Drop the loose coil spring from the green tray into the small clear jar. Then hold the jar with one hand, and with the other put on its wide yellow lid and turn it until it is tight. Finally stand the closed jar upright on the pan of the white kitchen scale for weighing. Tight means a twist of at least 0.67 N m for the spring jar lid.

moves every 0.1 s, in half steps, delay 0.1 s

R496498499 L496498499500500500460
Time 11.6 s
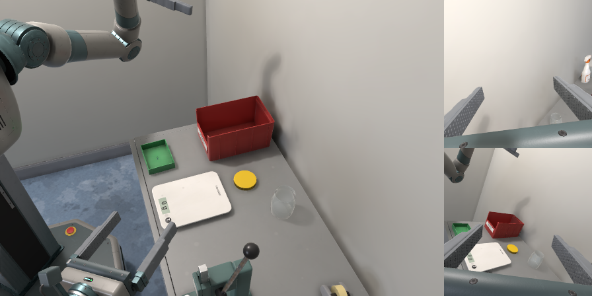C547 R462667351539513591590473466128e364703288 L488619493589514457456500410128e412687549

L493508496501502502460
L488524492503504505460
L477552485506510508460
L467580478507516512460
L459608471511520518482
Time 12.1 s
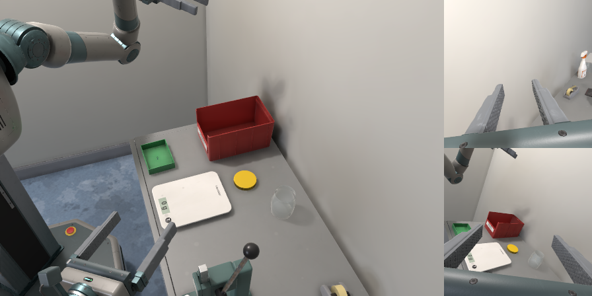C547 R462667351538513591590473466128e364703288 L486626491586519453452500412043e409692547

L452630465514524523500
R498498499 L450644464518528524500
L448650466517530526500
L447652467520530525500
L445652467520530525500e422550481
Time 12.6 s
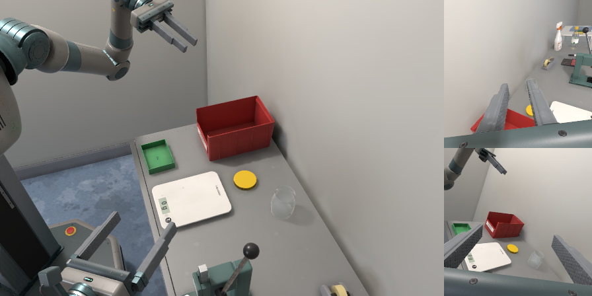C547 R462667351538513591590473466128e364703288 L476656484572538441437500423034e396707541

L445652467522528523500
L443652466523528521500
L444650464523528521500
L442650464523528520500
L440648463523528520500
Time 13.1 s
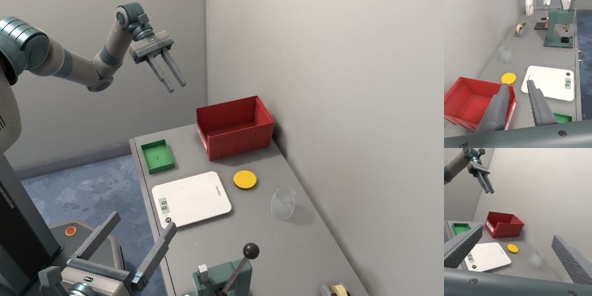C547 R462667351538513591590473466128e364703288 L466685477554556437423500436034e383714538

L438648463524528518500
L436646462526528518500
L434644462526528516500
L436634464525526514500
L441622468524524511500
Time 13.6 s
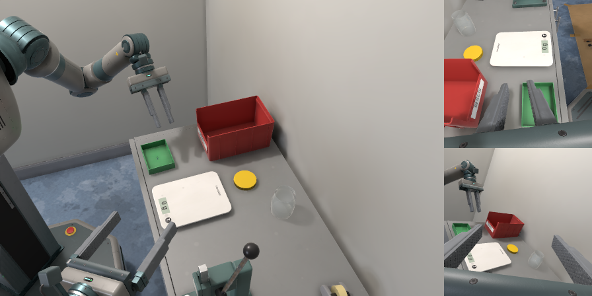C547 R462667351538513591590473466128e364703288 L454716469533572439412500452034e369719534

L451598475521520508500
L463574483515514507500
L476548489509510505500e492506491
hold
hold
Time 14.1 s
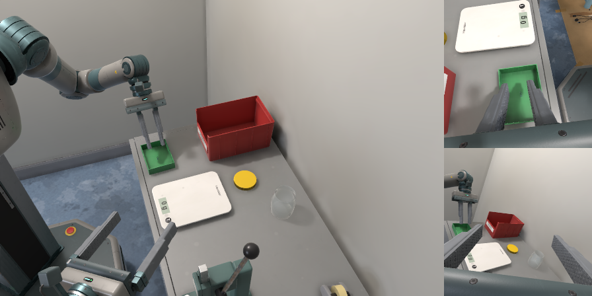C547 R462667351538513591590473466128e364703288 L446734465522580445407500463034e362720532

hold
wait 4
L496496501
hold
hold
hold
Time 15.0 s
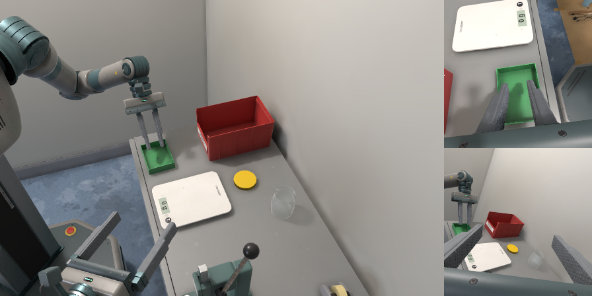C547 R462667351538513591590473466128e364703288 L446734465521581445407500464034e362720531

L498500499500500500485
L499510496
L502524494
L503538490
L505546491
L503544490
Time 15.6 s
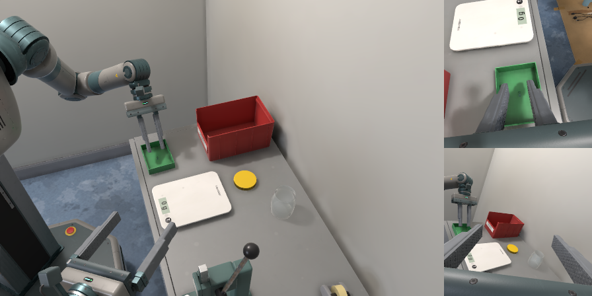C547 R462667351538513591590473466128e364703288 L446738464521581445407500464034e361721530

L502536494
L499528496
L499522498
hold
L498504499501500498481
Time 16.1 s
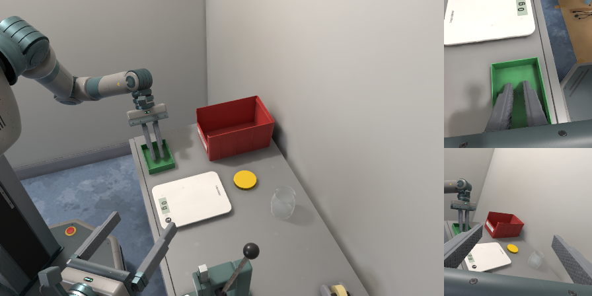C547 R462667351538513591590473466128e364703288 L447746463521581445407500464019e358723527

hold
hold
hold
L500496500
L505484497
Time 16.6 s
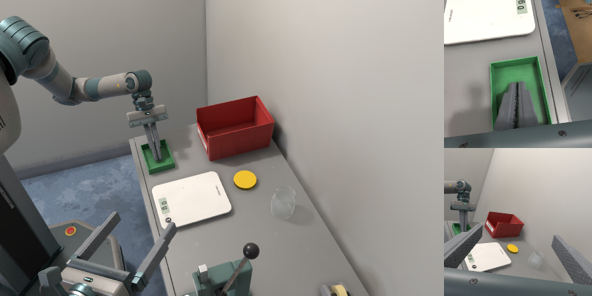C547 R462667351539513591590473466128e364703288 L447746463522581445407501464004e358723527

L511466493
L523442486500498500500e565500505
L537420480e594498507
L562408468498496499500e629496501
L584408458498494499500e652492493
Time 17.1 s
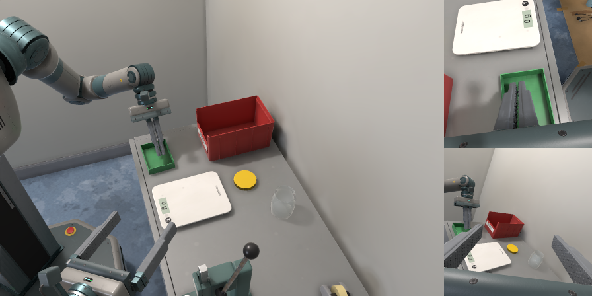C547 R462667351539513591590473466128e364703288 L453735460523581445407501463004e372723528

L604424446496490499500e657494476
L618444439496488499500e650496459
L628464434495486496500e634498444
L633474433493484496500e620500434
L635482432493484494500e610500426
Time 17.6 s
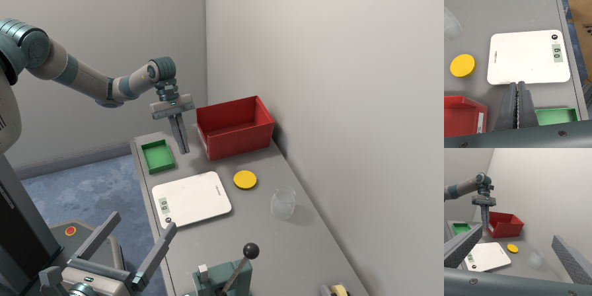C547 R462667351538513591590473466128e364703288 L478724447527579445411500455004e402722520

L635484432493482494500e603498420
L637486432495482494500e598494417
L635486432495482494500e593490413
L636486430493482494500e590488410
L636486430493482494500e586484409
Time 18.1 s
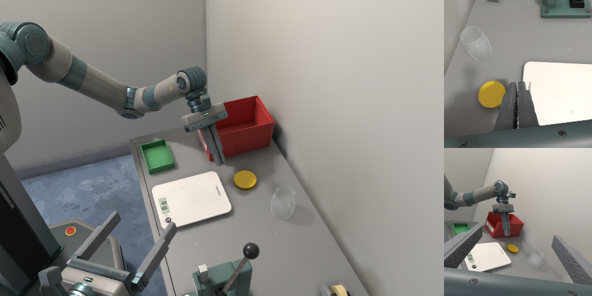C547 R462667351539513591590473466128e364703288 L507721433536576446417500445004e423720503

L635490432495484494500e579478409
L633492433495484494500e575474410
L623500437495486494500e565474415
L613508444497486495500e555476420
L601514449497488495500e547476428
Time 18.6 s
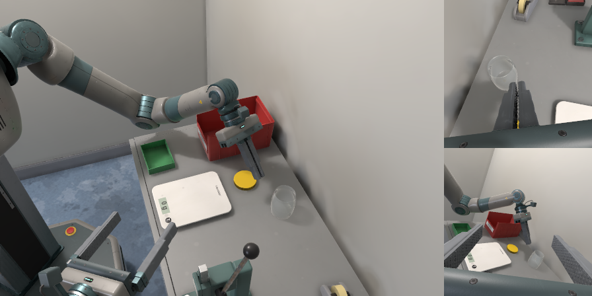C547 R462667351539513591590473466128e364703288 L532720421542574447422499437004e437716489

L591520454497490495500e540476435
L572520461e531480447
L552518472
L530512482
L515506492501498498500
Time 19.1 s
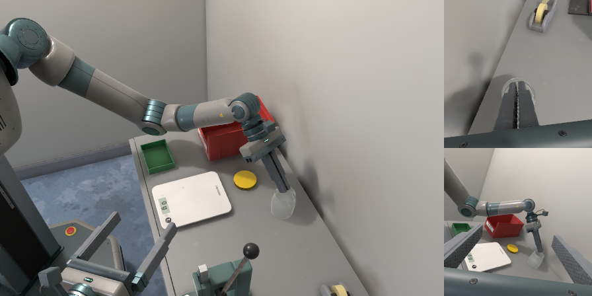C547 R462667351539513591590473466128e364703288 L549724412546572448426500433004e446710476

hold
L498500499
hold
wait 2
L498498499500500500540
L498498501500500500540
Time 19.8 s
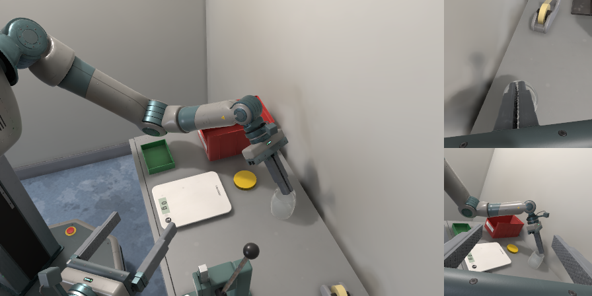C547 R462667351539513591590473466128e364703288 L550724412547572449426500433004e446710476

L498496501500500500540
L498496501500500500540
L498496499500500500540
L498498499500500500515
hold
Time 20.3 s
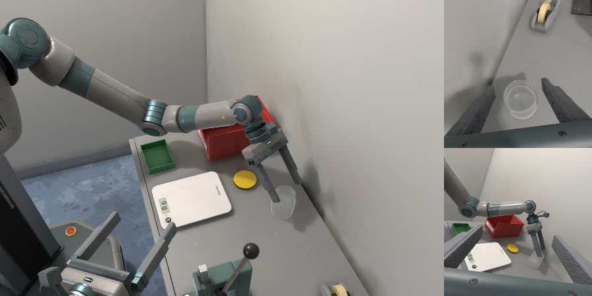C547 R462667351538513591590473466128e364703288 L550724412547572449426500433091e446710476

hold
hold
L499508498
L501522496
L502544492
L505558491
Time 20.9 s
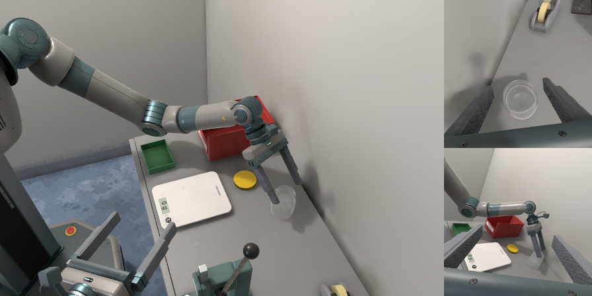C547 R462667351538513591590473466128e364703288 L550727412547572449426500433091e445711475

L507568492
L507568492e487514480
L506558493
L504544493
L501526496
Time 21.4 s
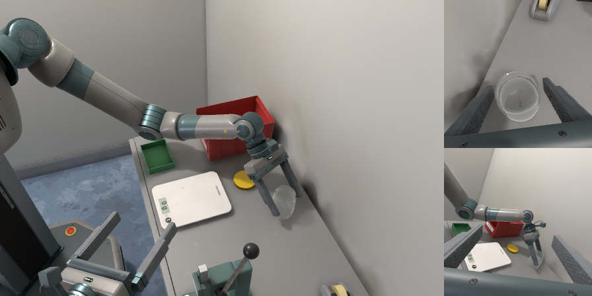C547 R462667351539513591590473466128e364703288 L551739410546572449426500433091e443713473

L499512498500498500460
L498502501500498500460
L498498501500500500460
L498496501500500500490
L496494499500500500490
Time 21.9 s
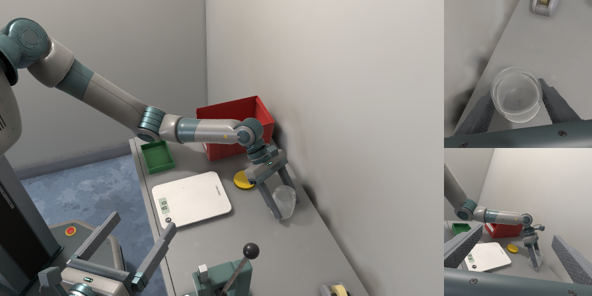C547 R462667351538513591590473466128e364703288 L552743409547572449426500433071e442714472

L489486495500500500490
L475474486
L452462473500502500500
L429454458500506500500
L403464442500512500500e467530490
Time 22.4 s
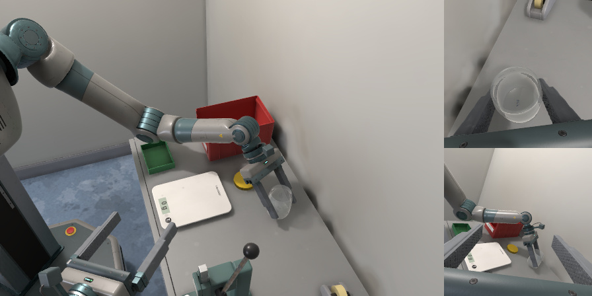C547 R462667351538513591590473466128e364703288 L545738405546572449426500433071e440716473

L383480431502516501500e458536485
L369492423503520503500e455538484
L365500422503522503500e455536482
L374506427503520503500
L386510435501518502500
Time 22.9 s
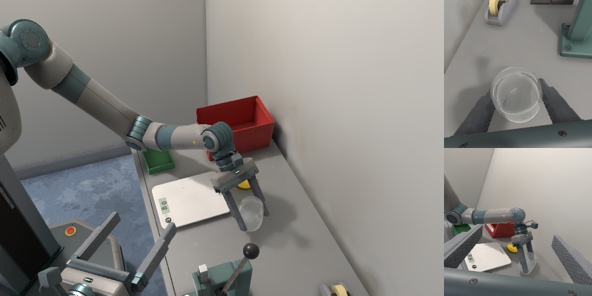C547 R462667351538513591590473466128e364703288 L523736392540574445419501442071e432722471

L406522445
L427530457499508502500
L450534471
L469530484
L483520493
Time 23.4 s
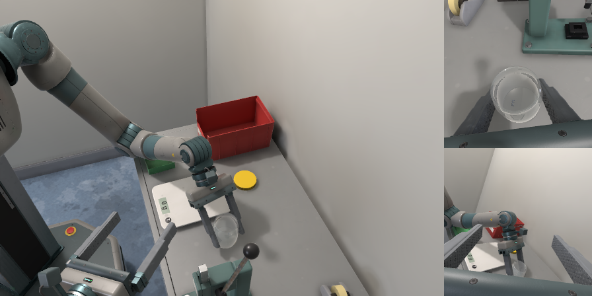C547 R462667351538513591590473466128e364703288 L506742382535574443415500448071e423729469

hold
hold
hold
hold
R498498501500500500463 L498502501502500501520
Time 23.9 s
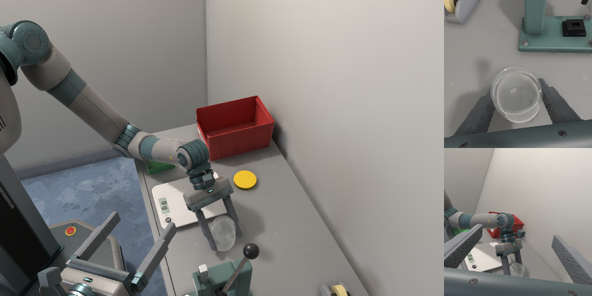C547 R462667351538513591590473466128e364703288 L505743381536574443415500448071e422729469

hold
R498498501
hold
R503502505500502500500 L497488503
R509512513499506502500 L493472510e505496497
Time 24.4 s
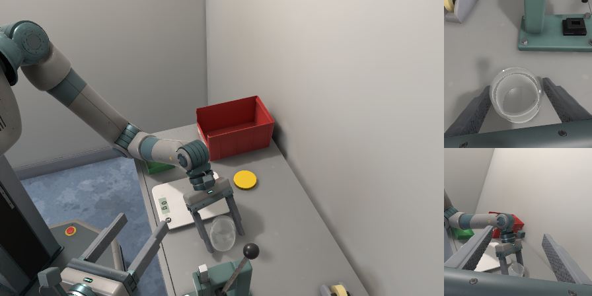C547 R462667351539513591590473466091e364704288 L505743381535574443415500448091e422729469

R522526525498512506500 L488446519e511492503
R533540535500518508500 L483420530e521486508
R547554545499524510500 L482400547501496504500e534478510
R557566555498530512500 L488394567504486514500e557462525
R565576563500534515500 L503412587509470526510e581440549
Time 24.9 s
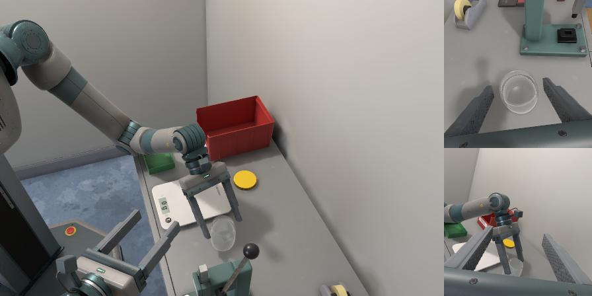C547 R469676359549516585586478454091e363708292 L502728389535575445416499445091e427726471

R568580566499536516500 L525446606513452539500e596420569
R571584569501538517500 L540480618519438549500e599406574
R571584569501538517500 L551498624520428552500e594400570
R570588567501540517500 L553506624522424552500e585396565
R567588564504540516500 L551510624523420549500e576396558
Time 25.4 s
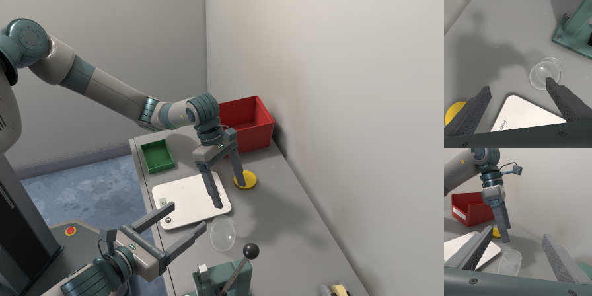C547 R485694373567523570574489433091e366716305 L510722412527591468450485415101e445708486

R560592558504538516500 L545520620524420547500e566400551
R554596550504536514500 L541534615523422542500e553410545
R543598538504534514500 L532546602523430536500e544420536
R530596526503530511500 L524556587520440531500e532436526
R517582513503524509500 L516556565516452524500e524452518
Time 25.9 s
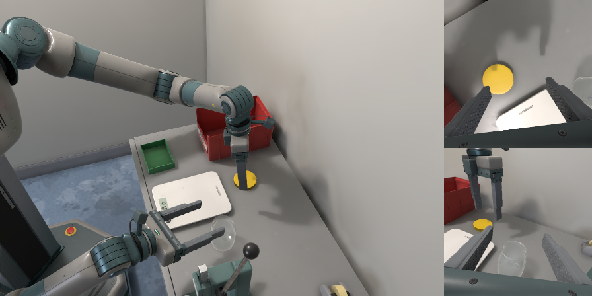C547 R495712382579528554557497418091e366725322 L518729433509599492500492400101e455693494

R507564504502516507500 L509548547512464516500e517464511
R502542501501510502500 L503534530510476509500e513474506
R499522498 L502518515
hold
hold
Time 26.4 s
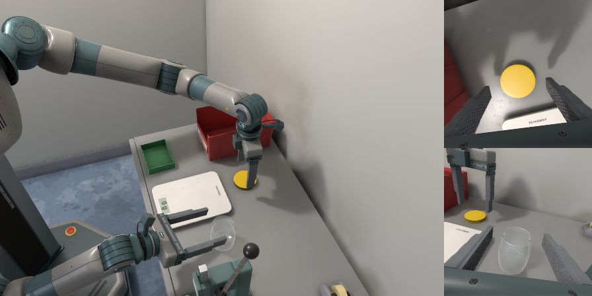C547 R497723383583530547549500413091e363730333 L520738441500600500522500402101e459685497

hold
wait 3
R494496498
hold
hold
R496496499
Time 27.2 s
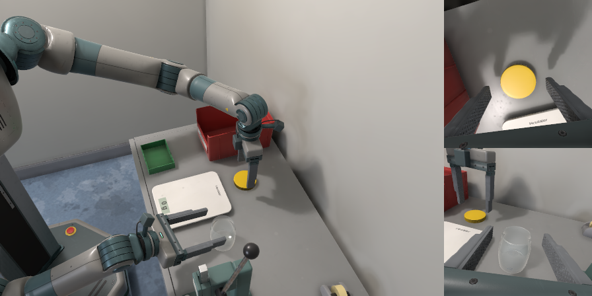C547 R497723383583530547549500413091e362730333 L521738441500600500522500402101e459685497

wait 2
R507510504 L498506499
R517524511 L498516499
R530542519 L496526499
R539556524 L496530499
R544564526 L496532499
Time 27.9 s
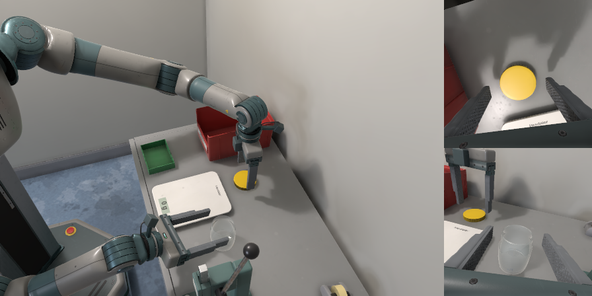C547 R500728385583530547549500413091e365730335 L521741441500600500522500402101e458686497

R543562525 L498532499
R537552522 L498528499
R527542514 L498524499
R516526509
R507510504500502500460 L496506499500500500460
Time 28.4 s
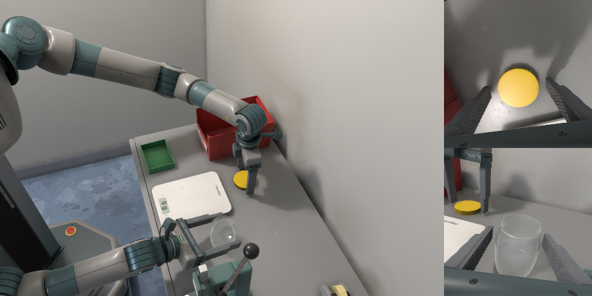C547 R508739390583530547549500413091e370728338 L521747441500600500522500402101e457688497

R500502500500502500460 L496500499500500500460
R498498499500500500460 L496498499500500500460
R498498499499500502490 L498498499500500500460
R498496499499500502490 L498494499500500500490
R495484503500500500490 L496482499500496500490
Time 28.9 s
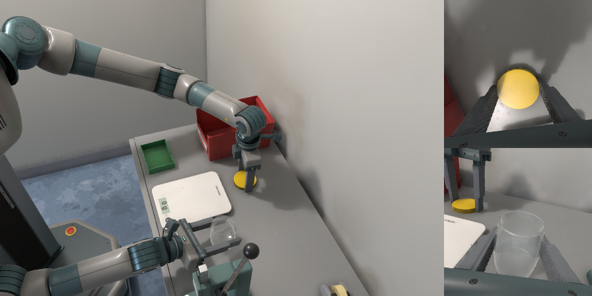C547 R509740391583531547549500413069e370727339 L520748441500600500522500402073e457689497

R491468508 L494462498500494500490
R484442520 L491434495501490498500
R474426538500496500500 L489408495500486500500e517464507
R459428567500488500500 L485382493500480500500e526436516
R443442594500480500500 L481366492500476500500e535408523
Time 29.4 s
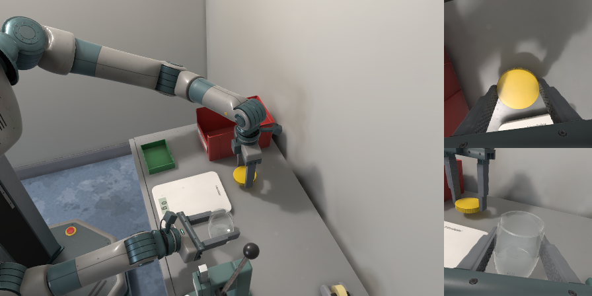C547 R507732395582531547550500413069e370728343 L520737440501600500528500404073e459683499

R430468615500472500500 L469360486500470500500e534398527
R423486623500468500500 L451366477499464502500e530396526
R427498618501468498500 L421390464499454502500e522408525
R434502603501472498500 L396420450499448502500e517418520
R447502580502478501500 L375454442499444502500e512432516
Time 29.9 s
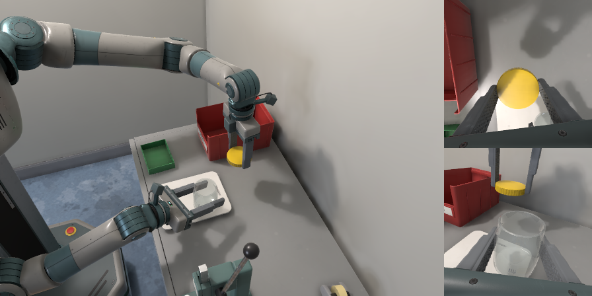C547 R494727416573531561564500423069e369729345 L513713437501600500548500412073e464666504

R460500557502484501500 L370478440499446504500e509456505
R475500534500490500500 L377498442499454504500e507484492
L393512451499464504500e505506483
L418520461499478504500e504516480
L442522472499488502500e502518486
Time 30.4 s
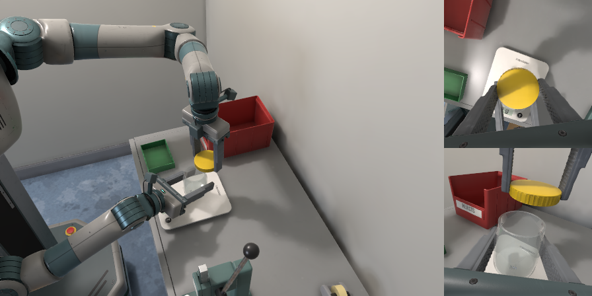C547 R487727428566531568572500431069e368730346 L487708425501600500577499436073e466659504

L465516483
R498496499
hold
hold
hold
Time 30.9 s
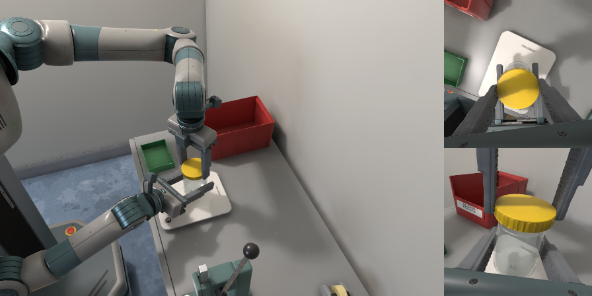C547 R487727428566531569572500431069e368730346 L481711422500600500579500439073e466660503

L498508499
L498518499
L498528499
L496528499
L496518499
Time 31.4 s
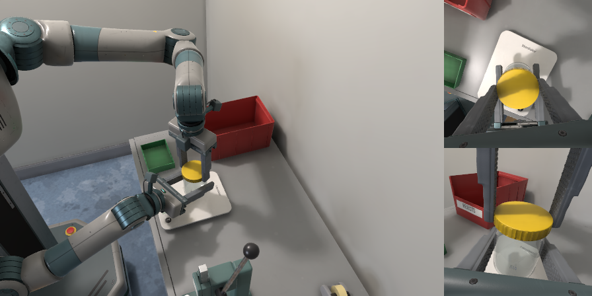C547 R487727428566531569572500431069e368730346 L481715422500600500579500439073e465662504

L496508499500504500500
L496502499500526500500
L498500499500556500500
L498500499500590500500
L498500499500614500500
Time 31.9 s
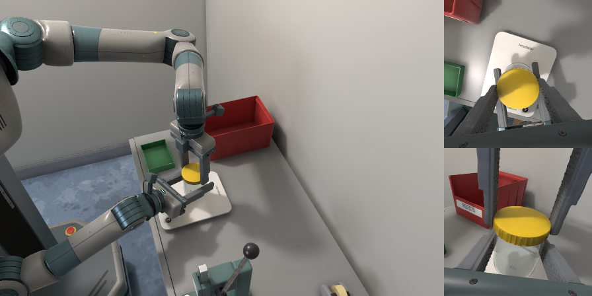C547 R487728428566531568572500431069e368730346 L481716422500600500561500420073e465662504

L496500499500628500500
L496500499500634500500
L496500499500638500500
L496500499500638500500e503482505
L496500499500638500500
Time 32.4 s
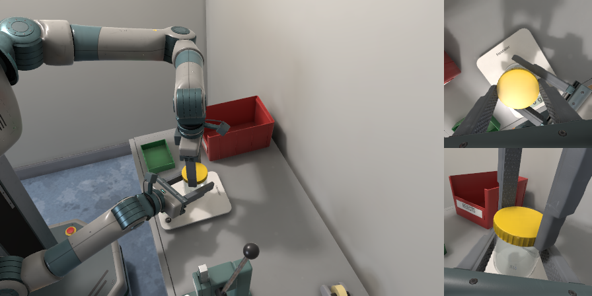C547 R487728428566531568572500431069e368730346 L481716422500600500471500404073e466660504

L496500499500638500500
L496500499500638500500
L496500499500638500500
L496500499500638500500
L496500499502638501500
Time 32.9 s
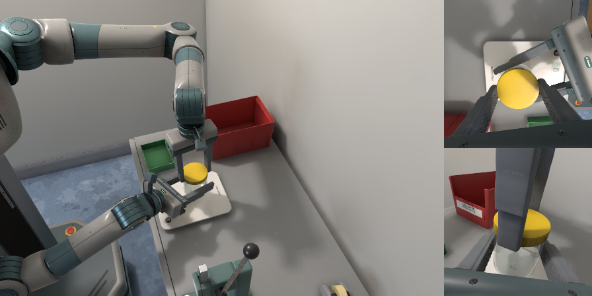C547 R487728428566531568572500431069e368730346 L481717422501600500407500462073e466657505

L496498499502638501500
L496500499502636501500
L498500499500636500500
L498500499500636500500
L498498499500636500500e502486499
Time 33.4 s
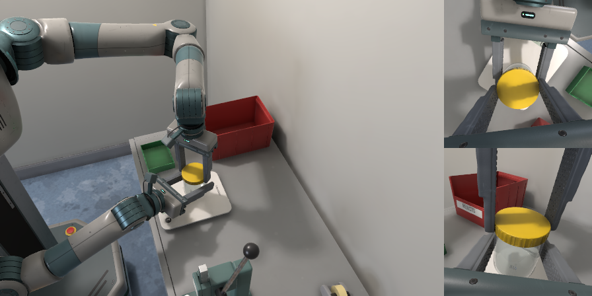C547 R487728428566531568572500431069e368730346 L481717422500600500424500564073e466655505

L498498499502636501500
L496498499502636501500
L496498499500636500500
L496498499501624498500
L498498499501610498500
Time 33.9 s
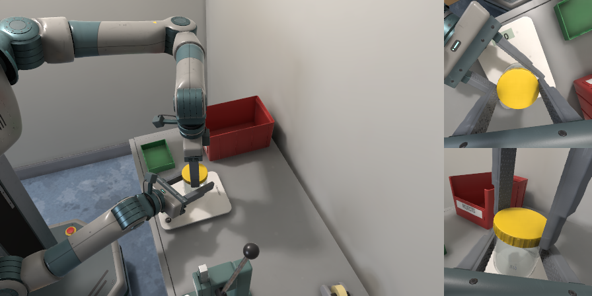C547 R487727428566531568572500431069e368730346 L481717422500600500501500600073e467653505

L498498499501590498500
L498498499500574500500
R496498501499496502500 L496498499500550500500
R496498501499492502500 L496498499501530498500
L496498499501518498500
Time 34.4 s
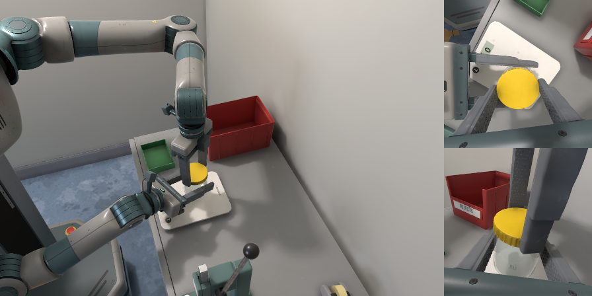C547 R487727428568531566570500429069e367730348 L481717422500600500551501586073e467652505

hold
hold
hold
L496498501502506501528
hold
R498496499500492500500 L498496499501504498500
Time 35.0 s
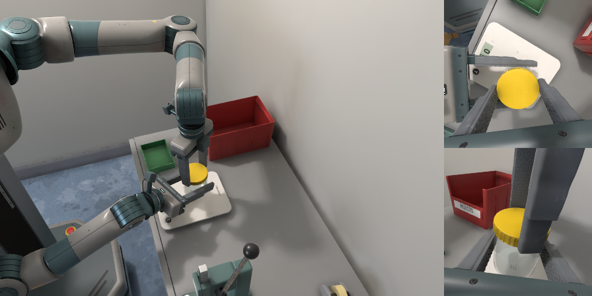C547 R487728428566531568572500430069e369729346 L481717422500600500554500584099e467652505

hold
R496504499 L498486499
R496518499500502500500 L498470501
R496532499 L495444511
R496538499 L489420528
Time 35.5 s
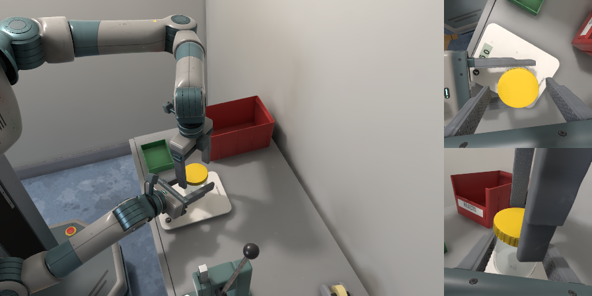C547 R487729428565531569573500432069e368729345 L481714422500600500555500583101e467650506

R496536499 L484408554e484452545
R496532499 L476416580e471452571
R499524498500502500500 L474432586
L478452575
R498504499 L483468549
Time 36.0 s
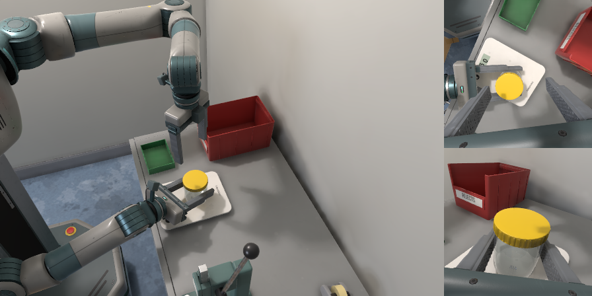C547 R487736428566531569572500431069e367730345 L478698435501600500555500583101e461642519

L491482524
hold
hold
L498498501
hold
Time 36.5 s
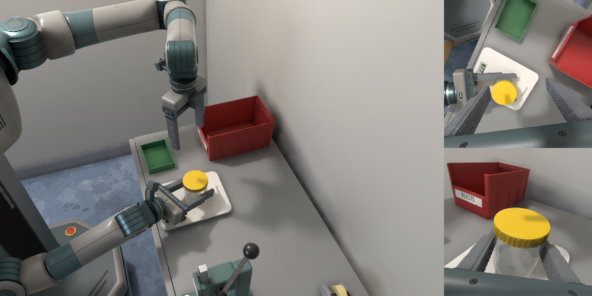C547 R487736428566531569572500431069e367731346 L477695440501600500555500583101e460641522

R496504499500500500522
hold
hold
hold
R497494497
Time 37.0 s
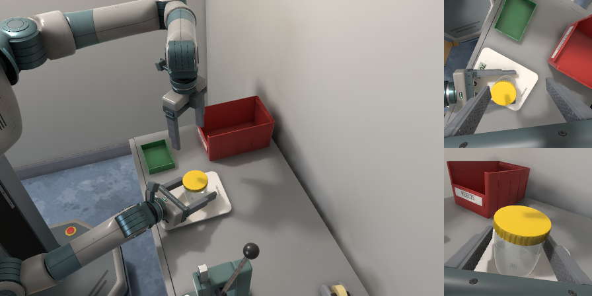C547 R487737428566531569572500431091e367731345 L477696440500600500555500583101e460641522

R489490488
R478486477
R460476459
R444464444
R431444431
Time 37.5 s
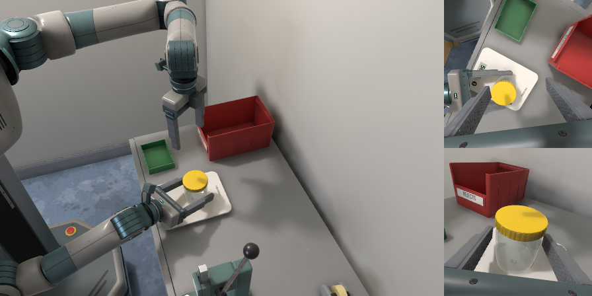C547 R484735424566531569572500431091e364732343 L477695440500600500555500583101e460641522

R424428427
R431420431
R441424440
R455436455
R466452469
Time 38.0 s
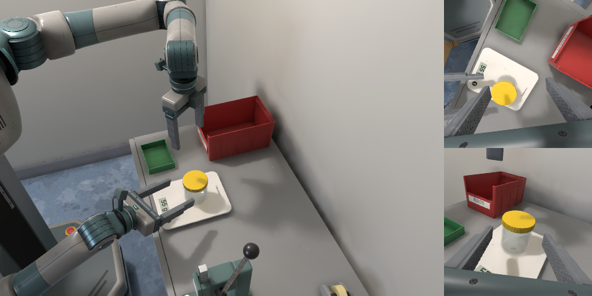C547 R470721409566531568572500431091e354733329 L477695440500600500555500583101e459641522

R480470482
hold
R495494496
hold
hold
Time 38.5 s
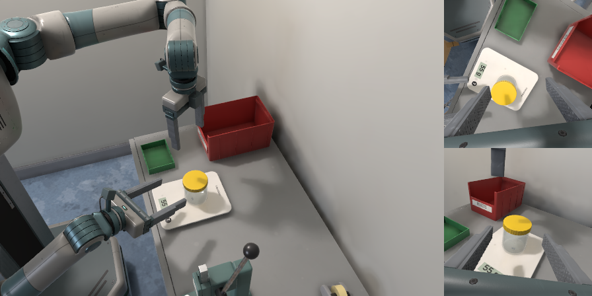C547 R467716406566531569572500431091e353733327 L477695440500600500555500583101e459641522

hold
hold
hold
hold
hold
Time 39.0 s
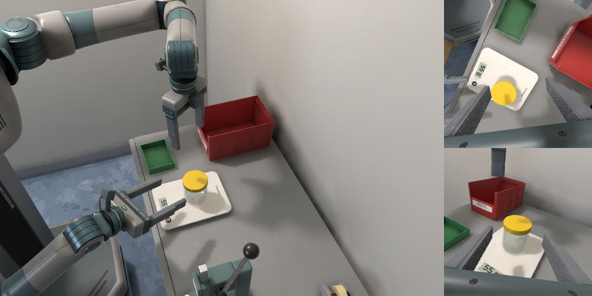C547 R466716406566531569572500431091e353733327 L477695440500600500555500583101e459641522

hold
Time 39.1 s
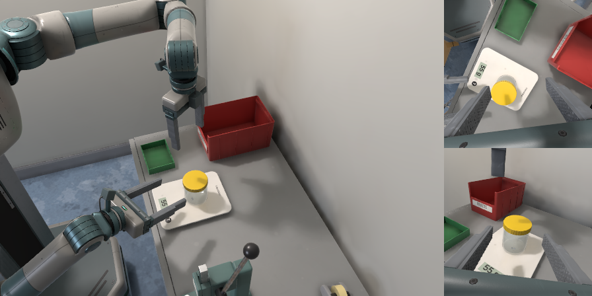C547 R466716406566531569572500431091e353733327 L477695440500600500555500583101e460641522

hold
hold
hold
hold
hold
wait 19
done
